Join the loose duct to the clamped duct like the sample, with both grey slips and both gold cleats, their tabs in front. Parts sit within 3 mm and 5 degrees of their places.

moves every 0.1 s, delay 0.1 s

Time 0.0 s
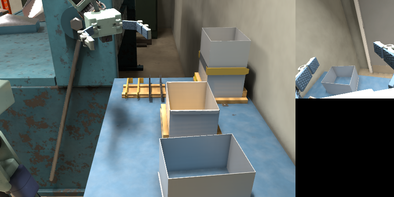C528 R483550420542506410409504458138e402481454

hold
B501502500
B505508500
B510515500
B514522501
B517528501
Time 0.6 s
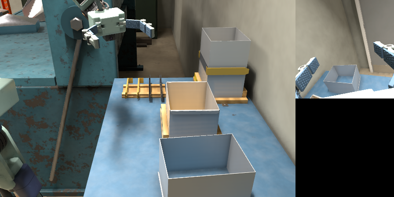C528 R487550424542507410409504458138e404481456

B519531500
B520533500
B519532501
B518530501
B515525500
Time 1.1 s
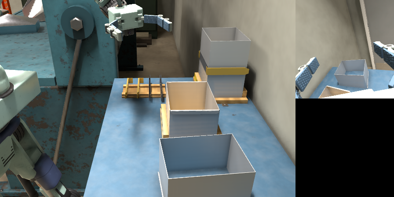C528 R500550440543506410410504458138e417481471

B512519500
B508512500
hold
hold
hold
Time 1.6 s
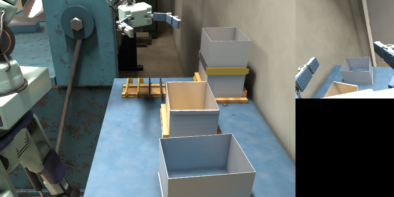C528 R506550446542506410409504458138e424481480

hold
hold
hold
hold
R500501500
R499505499503502498500
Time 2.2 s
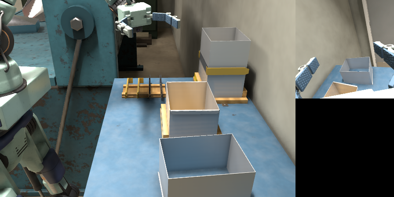C528 R505550446543506410410504458138e423481479

R497512498507505496500
R495520497512509493500
R493529497517513490500
R490538498521517487500e517508498
R488545503524522484500e521509496
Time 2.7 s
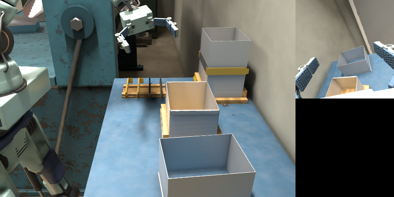C528 R502561445529521407406524476138e427483480

R487550509526527482500e523511495
R486554517527532480500e524513494
R486558526528537479500e526514492
R488557536528542479500e527515489
R493553545527546480500e527515487
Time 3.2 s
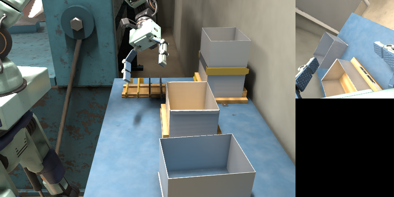C528 R495590454492560420429553547138e439490478

R498546553525549482500e527515484
R504537558523550486500e526515482
R511528561522550489500e525515480
R518518560520549493500e522514479
R523508556518547497500e520514479
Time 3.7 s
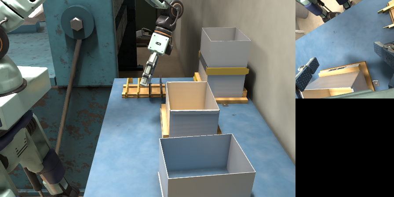C528 R497611484464590476516532593138e454500470

R526501549516543499500e518512480
R528496542515537501500
R526492534513531502500
R522492525510524503500
R516493516507516502500
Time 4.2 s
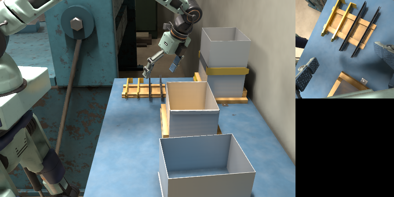C528 R511610507463590525575512565138e463507462

R509496508504509501500
R503498503
hold
hold
hold
hold
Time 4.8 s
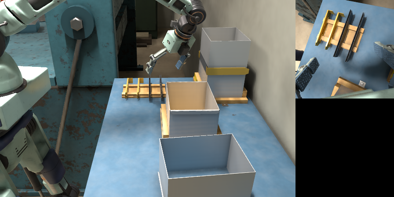C528 R514609511465588534582511556138e465508460

R500503508504507500460
R500506515508513500460
R499507517509516500460
R499506518509517499460
R499506519509517499460
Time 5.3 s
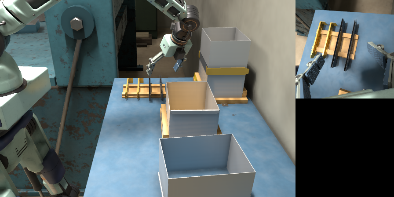C528 R514611517473583549591506540106e464506456

R499507519510517500460
R499509517510517500460
R499510514509517500460
R499511512508516500472
R499510509507514499500
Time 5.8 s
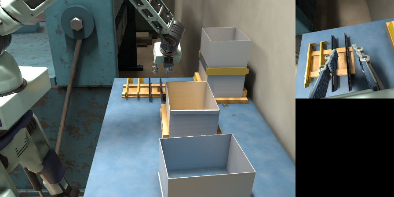C528 R514616526493573568600501510034e463503449

R499507504505508499500
R499502501502503500500
hold
hold
R500508501
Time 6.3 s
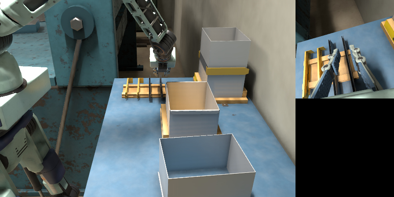C528 R513618528501569572600500499028e465504444

R499516503
R499521503
R499522502
R499520500
R500517500
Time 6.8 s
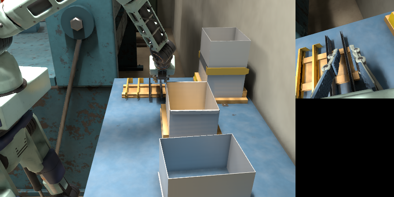C528 R513627529500569572600500499028e469510444

R500510500
hold
hold
R500499500500500501472
hold
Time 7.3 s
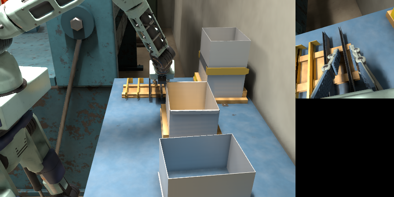C528 R513631529500569572600500499028e470513444

hold
hold
hold
hold
hold
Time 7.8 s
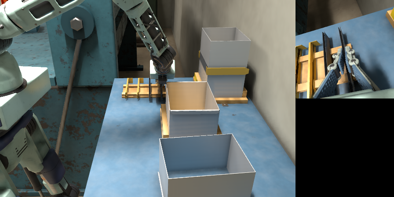C528 R513631529500569572600501499005e470513444

hold
R500488500
R500474499
R500461493
R500454486
R500451481
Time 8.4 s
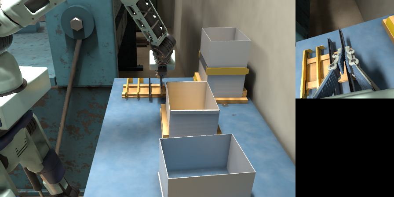C528 R513618527500569572600501499005e466506444

R500452480
R503453477
R506458472
R514468465
R522480460
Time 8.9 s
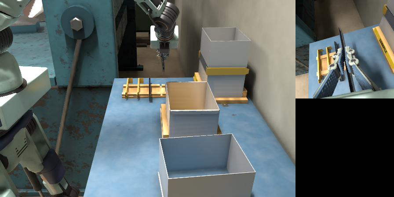C528 R514593514501569572600500499005e453488439

R527491457
R530498455
R530501456500500499500
R530501456
R531500456
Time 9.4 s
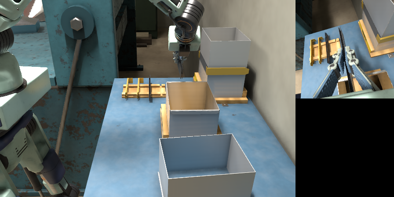C528 R529590490500569572600500499005e456491431

R530500456
R530500456
R530501456
R530502457
R527504460
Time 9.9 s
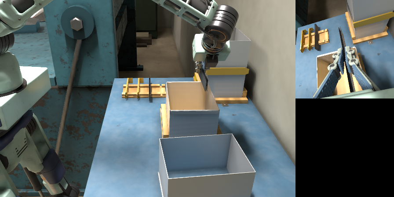C528 R546590466500570572600501500005e464504422

R518511474
R508517490
R502513499
hold
R500500500
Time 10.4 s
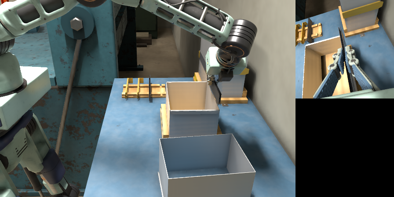C528 R552595456500569572600500499005e470516418

hold
hold
R501504501
R501507501
R501507501
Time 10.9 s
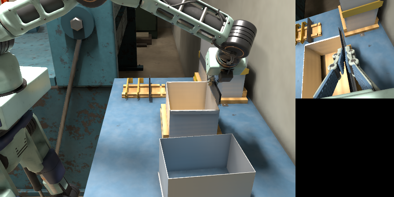C528 R552597457500569572600500499005e470516418

R501505500
R500506500
R500508500
R500509500
R500510500
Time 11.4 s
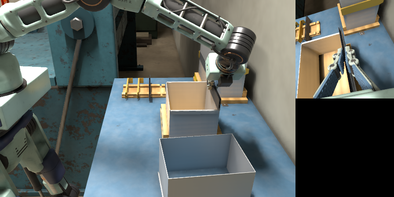C528 R552600457501569572600500499005e471518418

R500509500
R500507500
hold
hold
R500502500500499500522
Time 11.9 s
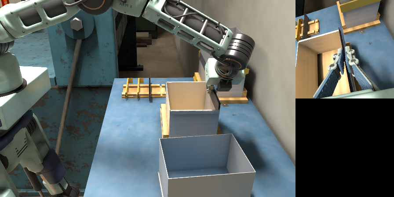C528 R552603457501569572600500499005e472520417

hold
hold
R500499500
hold
hold
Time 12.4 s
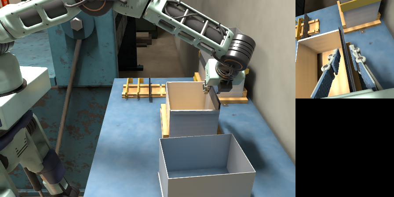C528 R552604457500569572600500500028e472521417

R500488501
R498475504
R491471514
R483475525
R475486534501500500500
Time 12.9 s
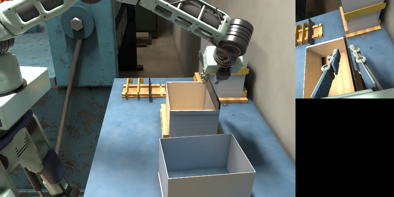C528 R550594461500569572600500500028e469514419

R470498539
R467503541501500501500
R467503542
R468503541501500500500
R467503542
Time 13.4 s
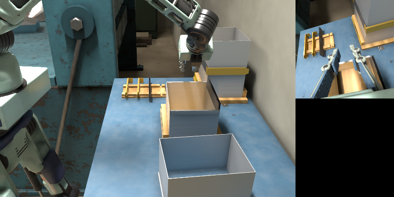C528 R533593483500568573600500499028e461498425

R467503541501500500500
R467502542
R468502541
R467503542501499500500
R467504541
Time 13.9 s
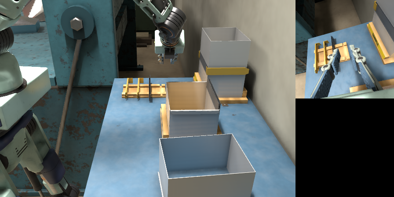C528 R516595506501567574600500499028e454489432

R468505540502500501500
R472515537
R478528532501500500500
R487540521
R494545512501500500500
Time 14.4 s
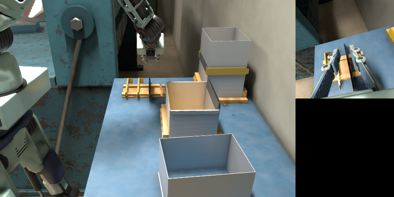C528 R501604526500565576600500499028e454490437

R499540505
R500531502501500500500
R500515501
R500504500
R500500500
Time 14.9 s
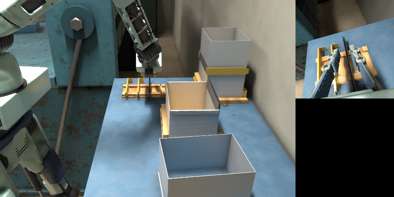C528 R500620528500564577600500500028e465504436

hold
R500501500
R501507499
R501514499
R501519499
R500519500
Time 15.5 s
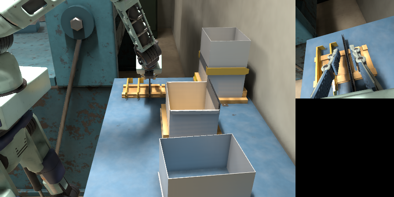C528 R500623528500564577600500499028e467506436

R499518500
R500515500
R501508499
hold
R500500500500500500500
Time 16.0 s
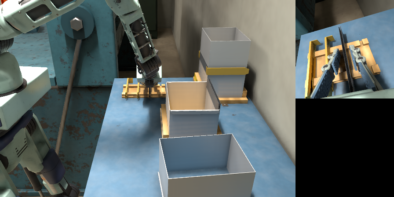C528 R500631528500564577600500499028e471513435

R499500500500500500472
hold
hold
hold
hold
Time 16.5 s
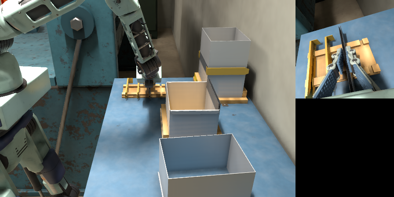C528 R500631528500564577600500499006e471513434

hold
hold
hold
R500487500
R500473499
R500461493
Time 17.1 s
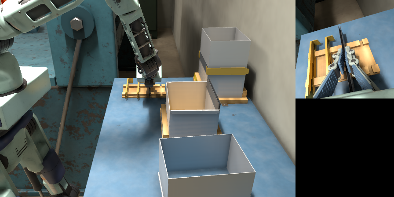C528 R500629528500564577600500499005e470512434

R499454487
R500450481
R500450478
R501453475
R504458470
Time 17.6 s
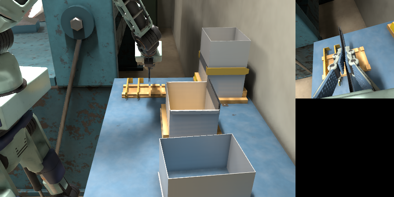C528 R500605520501564577600500499005e455491433

R507469461
R510482454
R513492449
R514499447
R515501446
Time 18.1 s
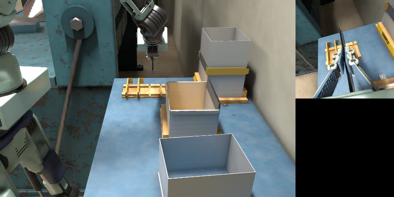C528 R504590498501564577600500499005e445482427

R514501447
R514501448
R514501448
R514501448
R513503452
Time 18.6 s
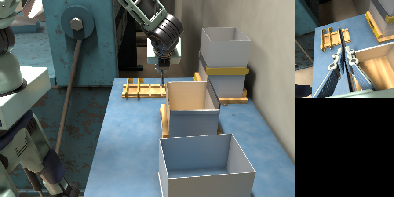C528 R511590469500564577600500499005e447486417

R508512469
R504519487
R501514498499500500500
hold
R500500500
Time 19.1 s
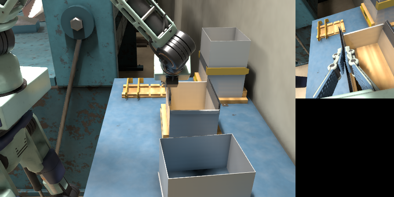C528 R515596455500564577600501500005e451492410

hold
hold
R500503500
R500505501501500500500
R501506501
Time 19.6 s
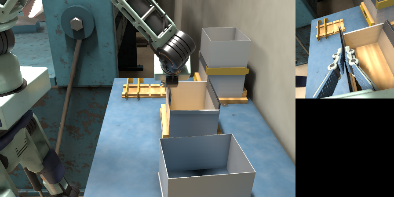C528 R515596455500564576600500500005e451492411

R501505500
R500506500
R500507500
R500509500
R500510500
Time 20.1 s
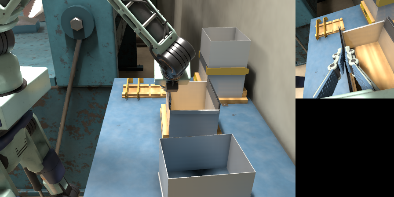C528 R515600455500564577600500500005e453494410

R500509500
R500507500
R500504500
hold
hold
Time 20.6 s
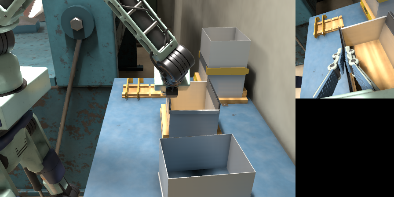C528 R515604455500564577600500500005e454496409

R500501500500500500522
hold
hold
hold
hold
hold
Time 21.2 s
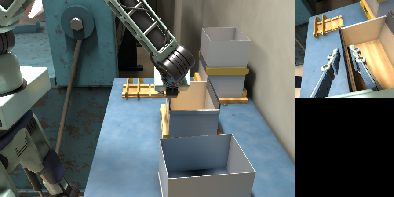C528 R515604455500564577600500500028e454496409

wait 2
R500486497
R500473494500500500504
R502466484499504500500
R505467474500508500500
R507478463501513500500
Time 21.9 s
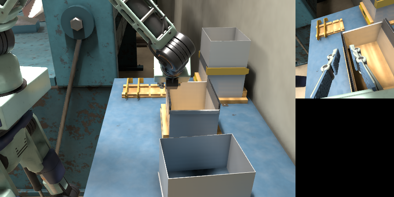C528 R516594451502564577600500497032e450491410

R509492456500517500500
R510500454500519500500
R510500454500519500500
R509500454500519500500
R510501454500519500500
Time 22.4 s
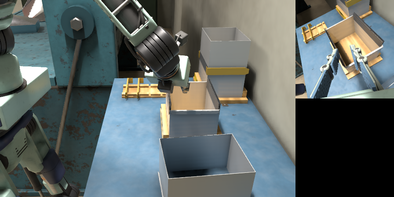C528 R520589428525564572594500467032e441486404

R510500454500519500500
R510500454500519500500
R510500454500519500500
R511500454500519500500
R511500454499519500500
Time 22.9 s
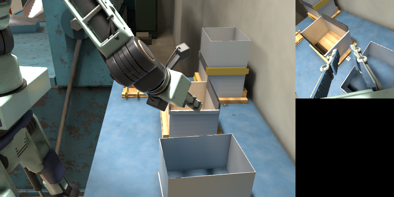C528 R525589403549564559577501436032e436485399

R511500456499519500500
R511499455500519500500
R511500455500519499500
R511501457499519499500
R509504462499519500500
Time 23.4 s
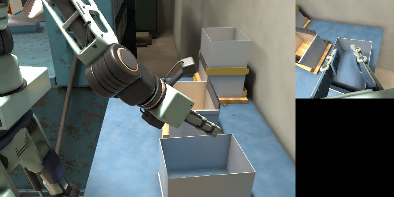C528 R531589378566564538550501413032e434486395

R507513473500519500500
R504523484500520500500
R502527495499518500500
R500525501499514500500
R499516502500508500500
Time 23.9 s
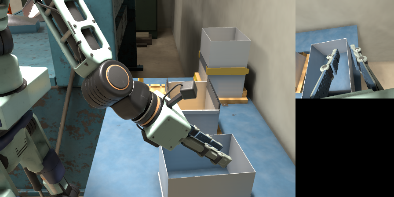C528 R535597366576564513517500401032e435487393

R499506500
hold
R500500501
R500500501
R500502501
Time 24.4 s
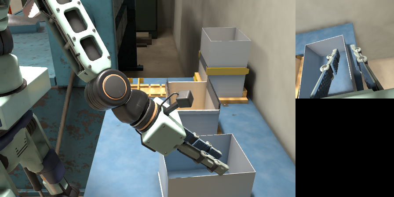C528 R534601366576564508510500400032e436488393

R500510500
R500520500500501500500
R500525500
R499526500
R499524499
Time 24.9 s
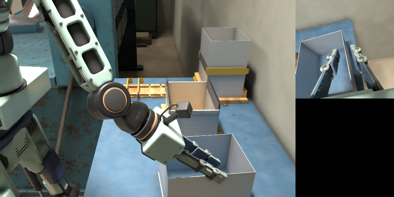C528 R534608366576564507509500400032e438492391

R500521500
R500512501
hold
hold
R500500500500500500468
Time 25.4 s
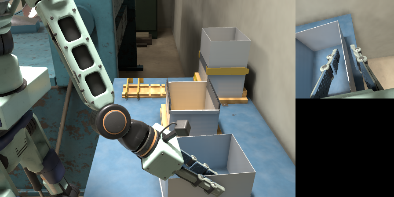C528 R534617366577564507509500400032e442497388

hold
hold
hold
hold
hold
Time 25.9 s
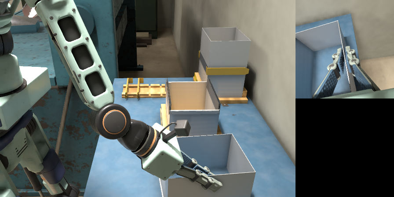C528 R534617366576564507509500400001e442497388

hold
hold
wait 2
R500486500
R500471500
R500455500500498500500
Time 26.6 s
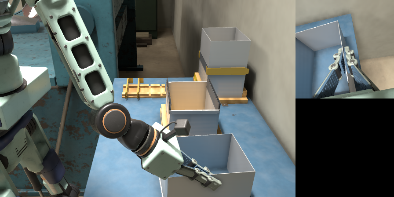C528 R534615366576564507509500400001e441496388

R500447499500496500500
R500443498501494499500
R501441499501493499500
R500443500501492500500
R502445504501491500500
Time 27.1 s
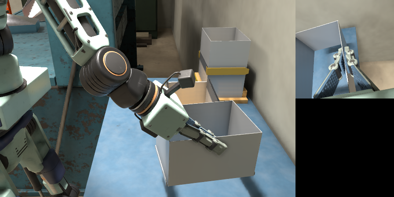C528 R534588366575564513518499402001e431483397

R504456516501487499500
R506470530501483499500
R507485538501482500500
R508495543501481500500
R509500544501481500500
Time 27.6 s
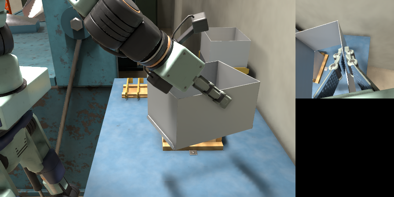C528 R536568377569565533543500410001e429479402

R509500544501481500500
R508499545501481500500
R508499545501482501500
R509500546501482501500
R509500545501481500500
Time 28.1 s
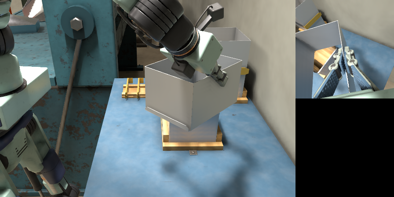C528 R541568401552565555573500431001e437483403

R509500545501481500500
R509499545501482501500
R509499546502482501500
R509500546502482500500
R509500546501481500500
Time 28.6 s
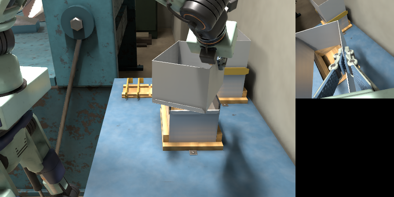C528 R547569426528565570592502462001e449492406

R509500546500481500500
R510500546501482500500
R509502544501483501500
R506511528501489501500
R502517513501496500500
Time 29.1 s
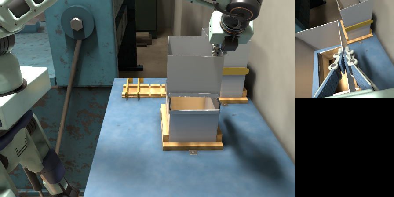C528 R552569451501565576600502497001e466510414

R500511502
hold
R499499500500500501500
hold
hold
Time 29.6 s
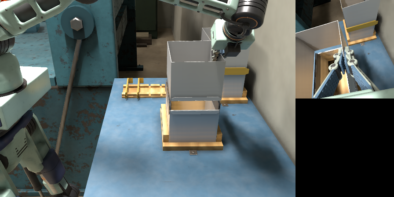C528 R553574454499564576600501501001e468513415

hold
hold
R499499499500499501500
hold
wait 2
R500502500500501501500
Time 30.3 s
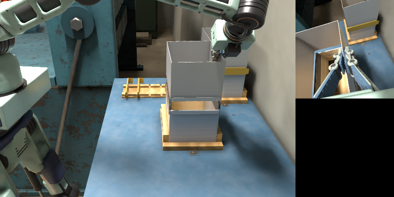C528 R552575454498564576600502502001e468514415

R500505499
R500505499
R499504499
R499504500
R499505500
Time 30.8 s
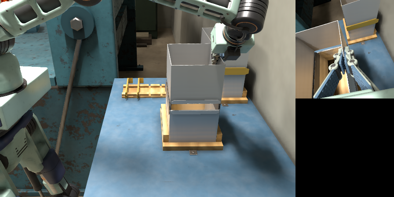C528 R553577454498564576600502501001e468515414

R500505500
R500504500
R499502500
R499500500
hold
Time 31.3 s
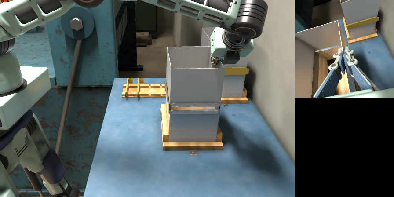C528 R552579454498564577600502501001e469516414

hold
hold
hold
R499502500
R499506500
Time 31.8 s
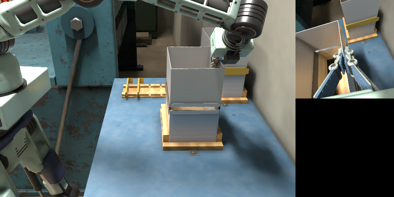C528 R553580454498564576600502501001e469515414

R499508499
R499507499
R499504500
hold
hold
R500502500500500500522
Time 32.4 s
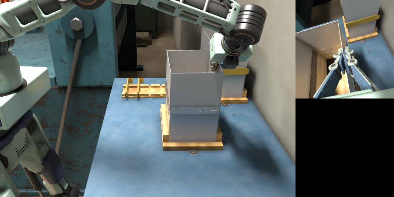C528 R552583454498564577600502501001e469517414

hold
hold
hold
hold
hold
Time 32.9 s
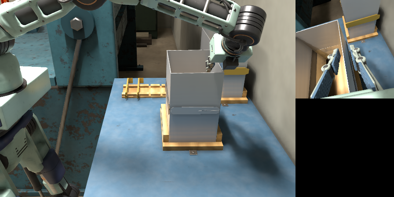C528 R552583454498564577600502501028e469517414

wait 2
R500487502
R498473505
R491465510499498500500
R482466515499496499500
R469479519499494499500
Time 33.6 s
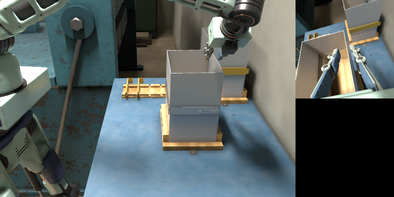C528 R550572457497565576600502503028e467511415

R457492522499491499500
R452499523498490498500
R452500523498490498500
R451499524498490498500
R452500524498489499500
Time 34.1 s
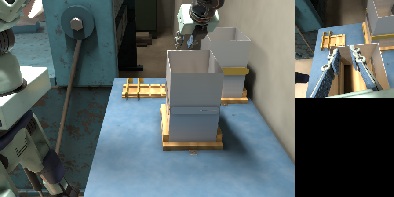C528 R526568469488567573598498518028e454491420

R453502525498488499500
R455504527497487498496
R460509531497485497500
R467514535497483497500
R476519535496482497500
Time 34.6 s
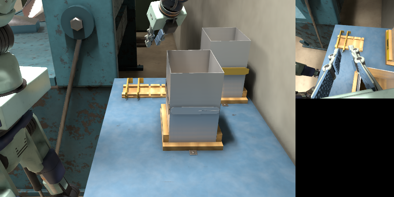C528 R502571485475571566591494541024e443480427

R484521535496482497500
R490523535497482497500
R494525534497483497500
R496525534497483496500
R496525534497483496500
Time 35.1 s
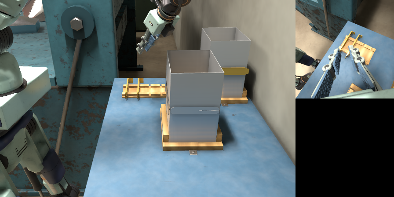C528 R496583504459577549572494570024e451487438

R496525534497483496500
R497525533497483496500
R497525533497483496500
R496526534497482495500
R496526535497482495500
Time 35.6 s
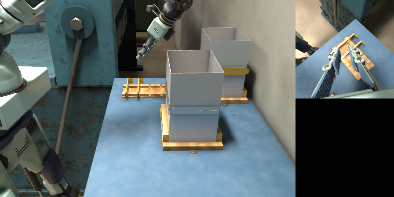C528 R494597522451582529544494590024e461501455

R496525534497483496500
R496525534497483496500
R495526534497483496500
R493528533497484496500
R492530529498486496500
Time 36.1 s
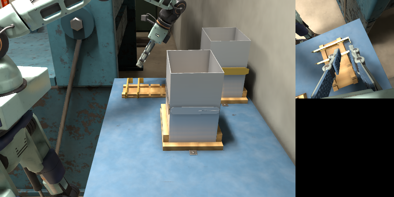C528 R492611541451587507511498599024e464522477

R491527517499491497500
R490522506
R494512500
hold
R500500500
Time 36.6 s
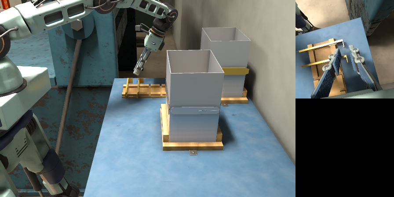C528 R487622547453588500500500600024e461533488

hold
hold
R497507499500500501500
R493515498
R491519498499500501500
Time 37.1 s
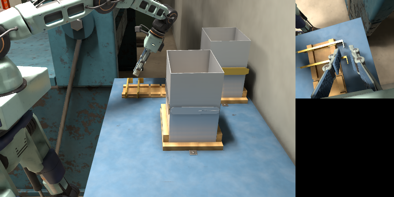C528 R486624547453588500500500600024e461533487

R491518499
R491517499
R492515500
R495509500
hold
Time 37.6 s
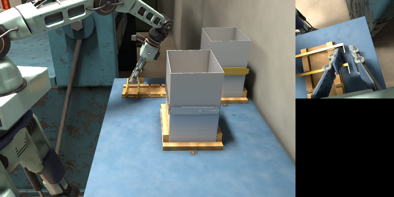C528 R482633546452588499500501600024e461534488

hold
R500500500500500500476
R500500500
hold
hold
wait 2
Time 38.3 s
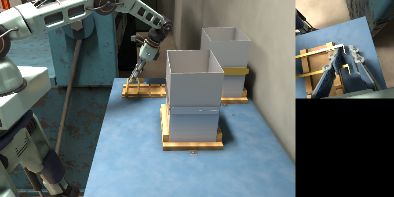C528 R481633546452588499500501600022e461534488

hold
hold
hold
hold
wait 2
R500487498501498499500
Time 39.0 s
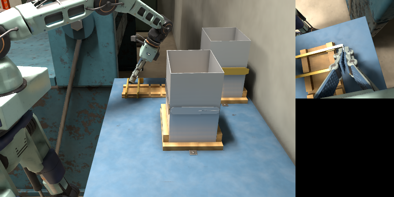C528 R482633546452588500500501600000e461534488

R499474496502494497500
R499470491503489495500
R499475488504485495500
R499482487504484495500
R498487486505483495500
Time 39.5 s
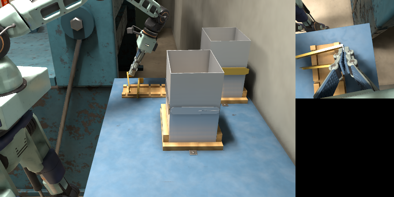C528 R481623543458591497485496599000e459521484

R498490485505482494500
R498492485505483494500
R498492485505483494500
R499493484506483494500e494476481
R499493484507484493500e495477478
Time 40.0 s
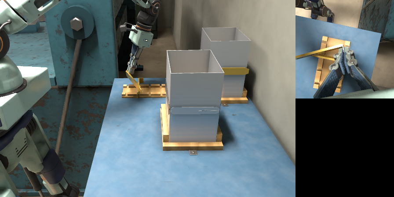C528 R480617535470595495454490588000e455506477

R498494484507484493500e493477478
R498495483508484494500e492477479
R498497483508485494500e493479477
R499498482509485494500e493480474
R499498482509485494500e493482473
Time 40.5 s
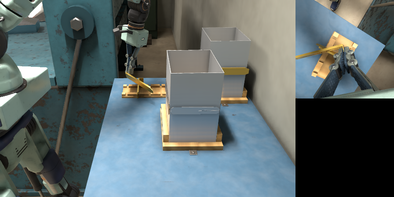C528 R479615526483599503428486568000e451493465

R499499481510485494500
R499500481511486494500
R499501481512487494500
R499502481512487494500
R499504480513487495500
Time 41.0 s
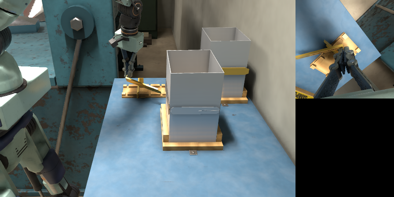C528 R478614516493598520411485543000e449486448

R499505480513488495500
R499506480514489495500
R500507480515489496500
R500508480515489496500
R500509481516490496500
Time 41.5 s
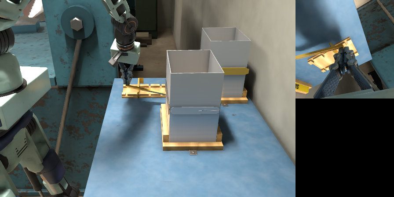C528 R478617505495590543402487518000e452489422

R499511481516491497500
R500512481517491497500
R500513482517492498500
R500514482517492498500
R501515482518492498500
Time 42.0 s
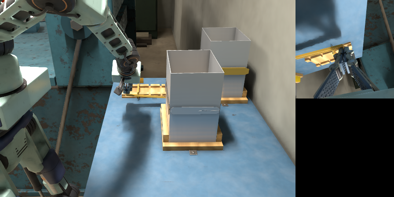C528 R478623495491573567400491497000e455517385

R501515482518492498500
R500516483516493498500
R499514486514494498500
R499508492509496499500
R500503497
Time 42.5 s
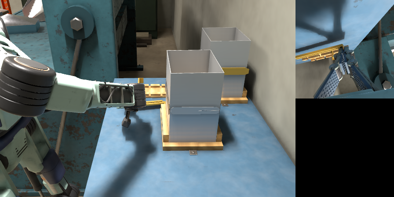C528 R478631486483549585402499481000e442557363

hold
hold
R500504501
R500508501501500500500
R500509502
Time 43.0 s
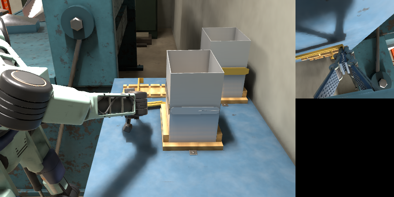C528 R478632485482547586402500480000e441561363

R501509501501500499520
R501506501
hold
hold
hold
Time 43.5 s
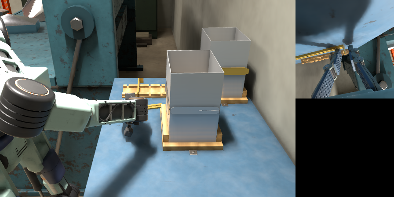C528 R478636486482546587402501480026e441565363

hold
R500498500493500499500
R500497501486500498500
R500496501482499498500
R500497501482499498500
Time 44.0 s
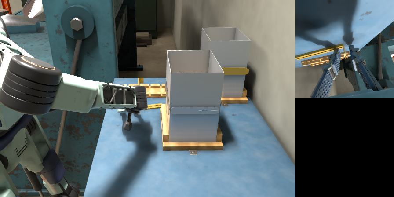C528 R478635486483557580402500479026e446555365

R501496501482499497500
R500496501482499497500
R500497501482499497500
R500497502482499498500
R500497502482499497500
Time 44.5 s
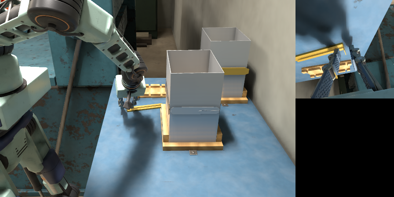C528 R478633486485582556402497478026e457521385

R499497502482499497500
R499498502482499497500
R500498502482500496500
R501498502482500496500
R500498502482499496500
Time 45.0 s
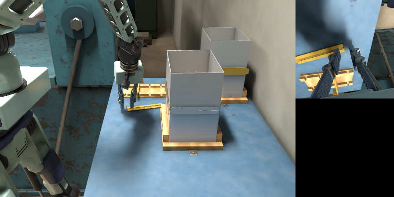C528 R478632487490596526402495479026e459498417

R500499502482499496500
R499500502482500496500
R499500502482500495500
R499500502482500495500
R499500502483500495500e496505539
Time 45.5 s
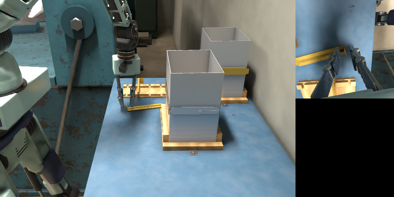C528 R478632488497600492402496480026e455491446

R499501502483499495500
R499502501482499495500
R499502502482500495500
R499502502483500495500
R499502502483499494500
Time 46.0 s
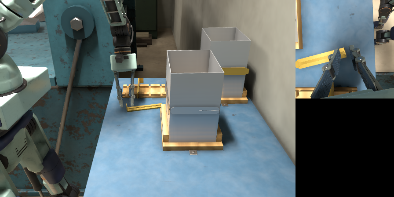C528 R477632489506592461402498480026e453496467

R499502501483499494500
R499501501485500495500
R500501501490500497500
hold
hold
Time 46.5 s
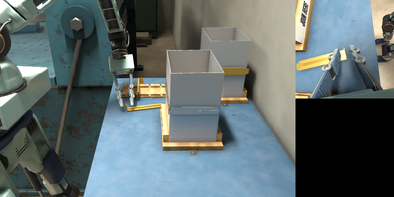C528 R477633490513578439402500480026e451506483

hold
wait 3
R501501500
hold
hold
hold
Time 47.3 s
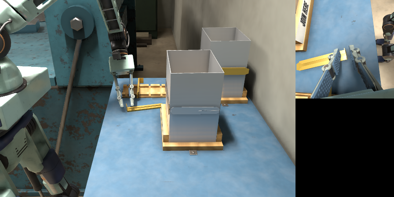C528 R478633490513578439402500480026e451507484

R500501499
R500502497499500501474
hold
hold
hold
hold
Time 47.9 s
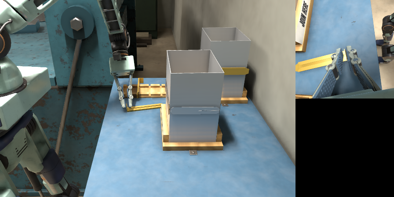C528 R478634489512578439402499480006e452507484

hold
hold
hold
R500487500504501500500
R500474499508501501500
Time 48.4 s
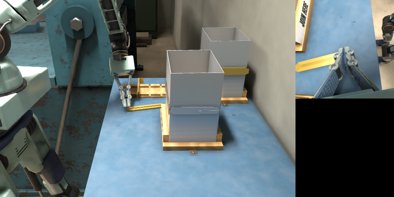C528 R477633489512578439402499480000e452507484

R499468498512501501500
R499471497515502502500
R498478498517502502500
R497486497518502502500
R497490498518502502500
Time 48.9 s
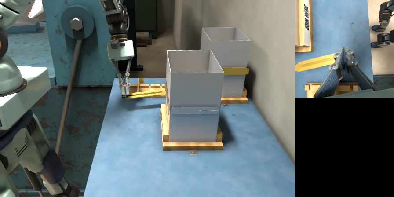C528 R477619488509592462402503483000e446489466

R497491498518502503500
R497492497518502503500
R497492497518502502500
R496493497519502502500
R496493497519502503500
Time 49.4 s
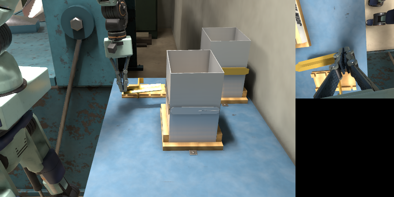C528 R475614487505600495401504487000e439478447

R497493497518502503500
R497494497518502502500
R496495497519502502500
R496494497519502503500
R496494497519502503500
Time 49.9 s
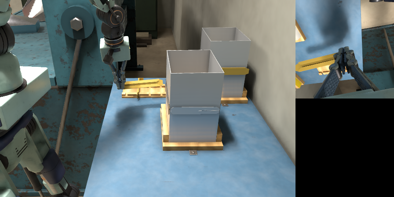C528 R473611485502595530400504493000e435476424

R497495498519502502500
R498495496519502502500
R499496494519502503500
R501496490519502502500
R504497486519502502500
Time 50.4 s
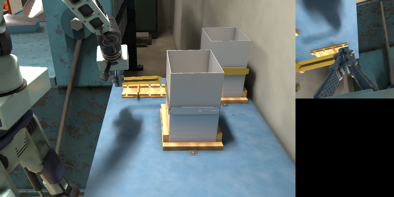C528 R472608483500579561400502498000e436491390

R506498483517501502500
R507499483515501501500
R504500489509501501500
hold
hold
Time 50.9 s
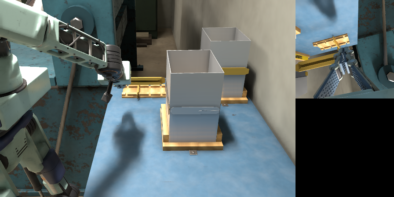C528 R474607476500561579400500500000e427518362

hold
R503500497
R505499495
R506499496
R506500498
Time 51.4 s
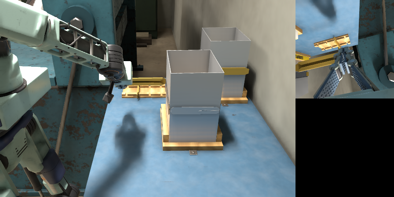C528 R475607474500562579400500500000e427518362

R506500499
R507500499
R506500499
R505500498
R505500498
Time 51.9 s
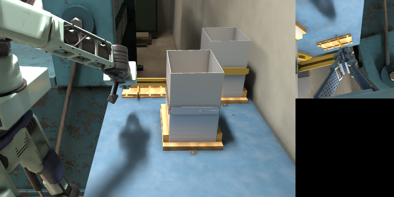C528 R479607474500562579400500500000e429518362

R505500499
R506500500
R506500501
hold
hold
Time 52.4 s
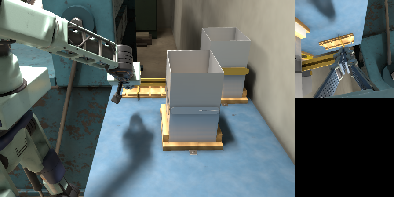C528 R482607474500562579400500500000e430519363

hold
R511500500
R523500500
R528500500
R527500501
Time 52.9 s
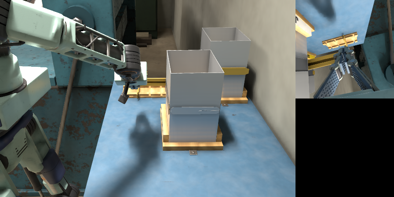C528 R488607474500562579400500500000e433521364

R526500501
R524500501499500499514
R515500500499500499506
hold
hold
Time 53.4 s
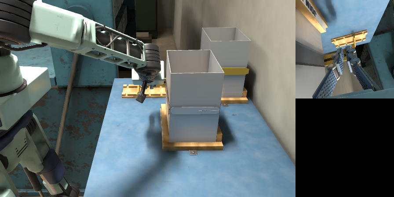C528 R499607474500562578400500500012e440523368

R499499498500501499500
R497497489500504497500
R493496482501508494488
R486497493501511492500
R483500512500511491500
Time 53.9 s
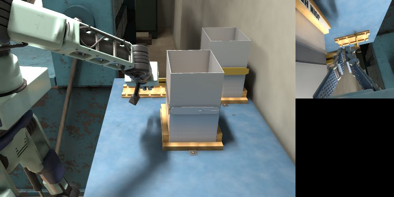C528 R497606469511562578401506509001e434521364

R496501521500510492500
R512500518500509493500
R523501510500508494500
R527501504500507494500
R525500501500505495500
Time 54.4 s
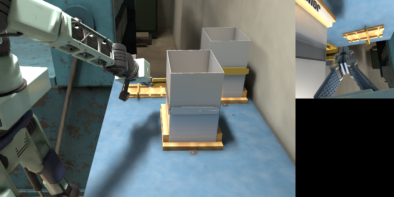C528 R501606477533559574405520526000e433516366

R520500501500504497500
R515500501500504498500
R512500500500503498500
R506500500
R502500500
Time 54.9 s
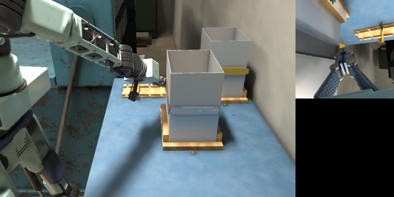C528 R510606477540557572409525532000e438517368

hold
hold
R491500508500502501500
R483501518500504503500
R482501529500509506500
R487502536500513509500
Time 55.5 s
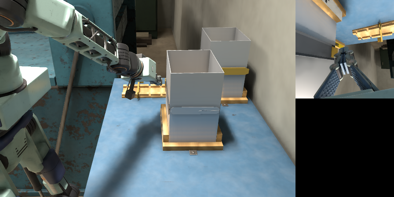C528 R506606481541558571409523535000e440514372

R489502540500515511500
R490502539499516511500
R489502537499516510500
R489502537499516510500e512478563
R489503536499517509500
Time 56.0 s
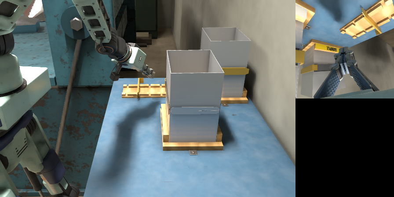C528 R500608501548566558419507559000e452497403

R489504535499517508524
R488504534499517508500
R488505532499518507500
R488506530498518506500e501501552
R487507529498519505500e502506549
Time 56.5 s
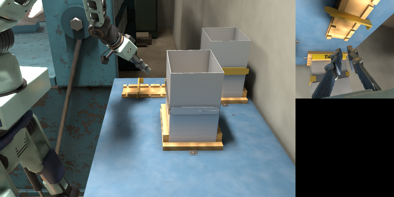C528 R494610520553574541442497582023e455490435

R487507528498519505500e502510546
R487508528497518504500e502514545
R488508527497518504500e502518543
R488509526498518504500
R488509526498519504500
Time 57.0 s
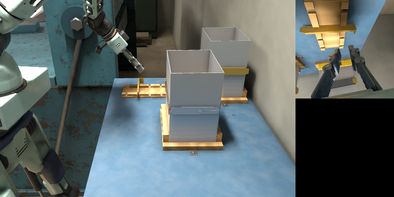C528 R488614535557580517474497597024e456497460

R489510525498518504500
R497514518498512502500
R505516509499506501500
R506511503
R502504500
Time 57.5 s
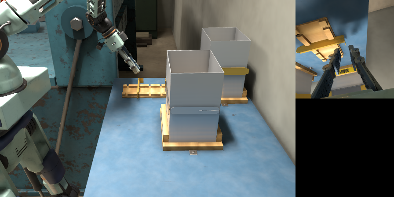C528 R485621546554584499501501600024e457509478

hold
hold
hold
hold
R500499501
hold
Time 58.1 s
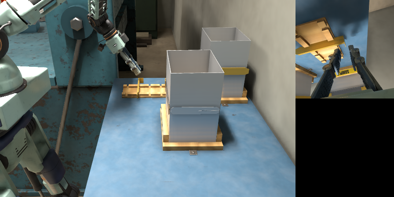C528 R486622546554584500500500600024e457509478

hold
hold
R505507501
R509514502
R511518502500500501500
R511518501
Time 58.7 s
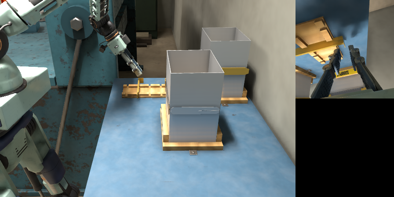C528 R488624547554584499501500600024e458511478

R511517500
R509514500
R506508500
hold
hold
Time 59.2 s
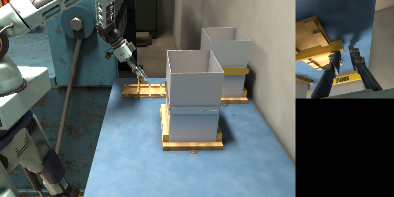C528 R492632547554584499501500600024e460517480

R500500500500500500476
R500500500
hold
hold
hold
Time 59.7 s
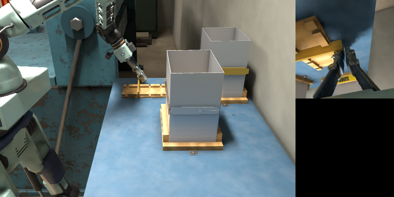C528 R493632547554584499500500600001e460517480

hold
R500487500
R499474498500499500500e498483488
R496469492501494500500e499475477
R494472484502488500500
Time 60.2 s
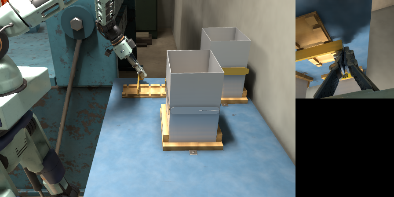C528 R492627547554584500500500600000e460514478

R492481478502484500500
R491490476502483500500
R491495476503482501500
R491496476503482501500
R490496476502482501500e498485461
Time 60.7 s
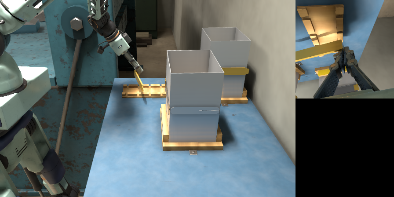C528 R488618536551584520471495596000e458498458

R491496476502482500500
R491496476503482500500
R491496476503482501500
R491496476503482501500
R491497476503481500500
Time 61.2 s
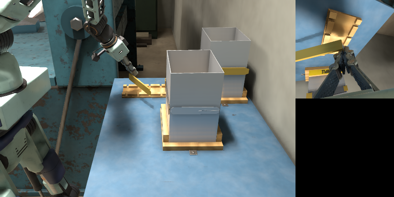C528 R483615523540582541441490580000e456491437

R491497476503481500500
R491496477503482501500
R492496476502482500500
R492496474502482500500
R492496473503482500500
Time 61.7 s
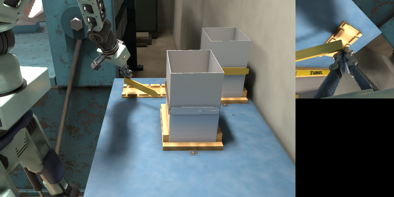C528 R478613510523579556417486554000e451490415

R492495472503482500500
R493495469502482500500
R492495464501482500500e482498477
R492495457501482499500e479495479
R493494452500483498500e477495480
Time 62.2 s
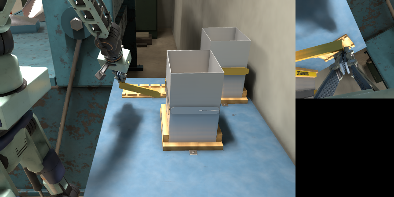C528 R473610493502577564404485522000e442491397

R494494449499487498500e473493482
R496494447497491497500e471490486
R497494447496494496500e469488490
R499494446495498496500
R500495446495500496500
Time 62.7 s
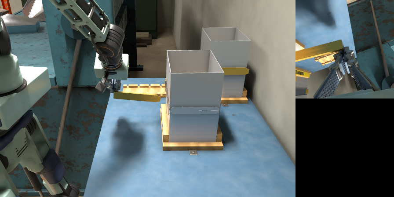C528 R469606465493578562400491500000e427486387

R500495447495500496500
R501495448495500496500
R503495452496500496500
R511497467497500497500
R518499483
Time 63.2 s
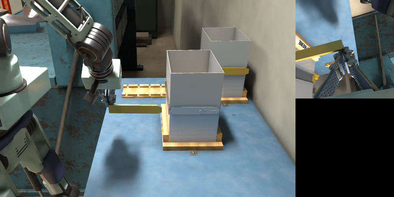C528 R469603436499583556400499500000e410482385

R514501495
hold
hold
hold
R503499502499500499500
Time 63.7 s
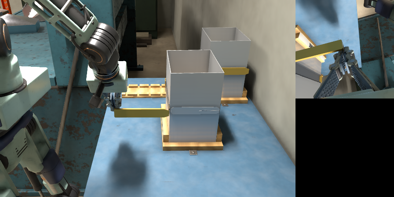C528 R474603432500584554400500500000e412483384

R505499504
R505499505
R505500503
R506500501500500500500
R507500500
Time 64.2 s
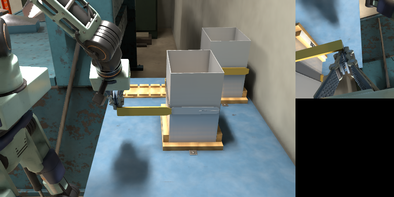C528 R476603433500584554400500500000e414483384

R506500501
R505500502
R505500502
R506500501
R506500500
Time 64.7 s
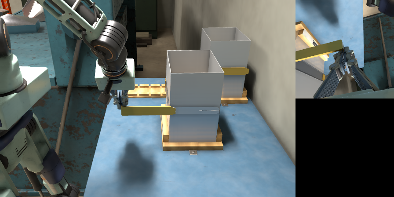C528 R479603434500584554400500500000e416484384

R506500499
hold
hold
hold
R511499500
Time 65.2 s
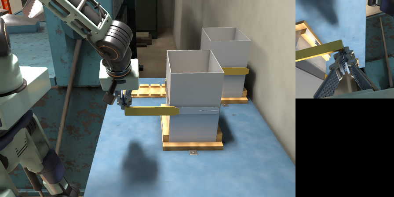C528 R481603434500584554400500500000e418485384

R523499500
R528500500
R527500500
R527500500
R528500500
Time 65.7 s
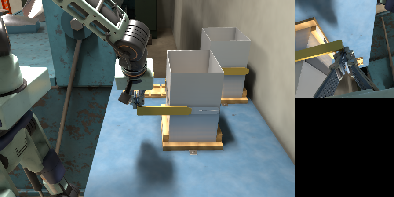C528 R492603434500584554400500500000e425489383

R527500500
R524499501500500499514
R514500501500500499506
hold
R500500500
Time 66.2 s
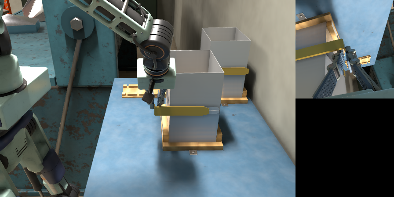C528 R505603434500584554400500500012e434494384

R500498500500501499500
R499490505500503496500
R495484509500505492488
R485488505500507489500
R478499497501509487500
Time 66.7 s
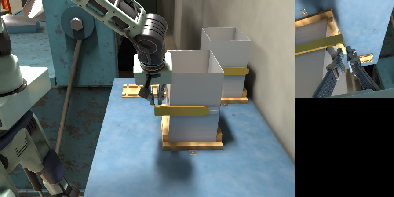C528 R504599436507584553400507504006e428489385

R485512485501508487500
R498520478501507489500
R514516484501506492500
R522507493501505493500
R520502500500503495500
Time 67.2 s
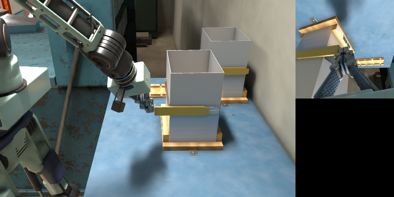C528 R500604429533579551405527518000e415490376

R516501500500502496500
R513500500499502497500
R510500500500502498500
R506500501500501499500
hold
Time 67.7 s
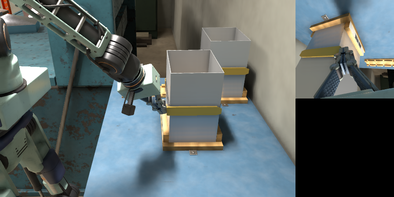C528 R509605429540577550408534522000e418494374

hold
hold
R488498497
R476494493500500500540
R470487482500500500540
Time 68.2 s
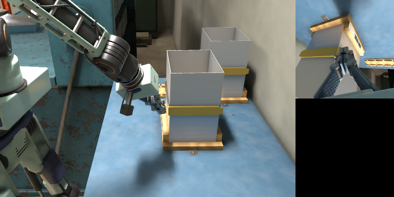C528 R506604429541577549409534522000e416493374

R471481470500500500540e458488500
R473477464500500500540e457488503
R475476463501499500540e460490504
R479480468501499500540e468494504
R484484474500500500537e476496504
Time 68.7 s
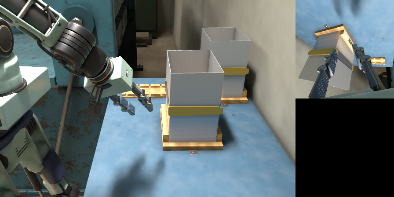C528 R491593412541577549409535523050e395487375

R492491486500500501500
hold
hold
R500500500
hold
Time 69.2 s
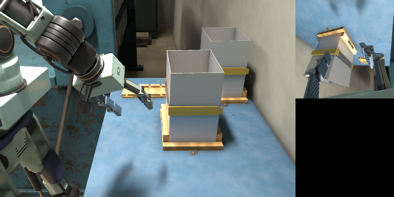C528 R488590407541577549409534523080e388485376

hold
hold
hold
hold
hold
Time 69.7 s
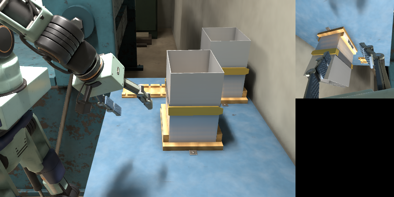C528 R488590407541577549409534523080e388485376

hold
hold
hold
hold
hold
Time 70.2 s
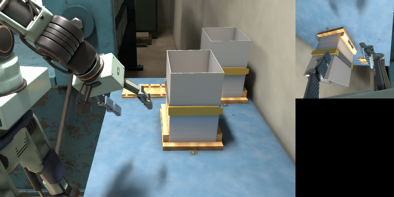C528 R488590407541577549409534523080e388485376

done
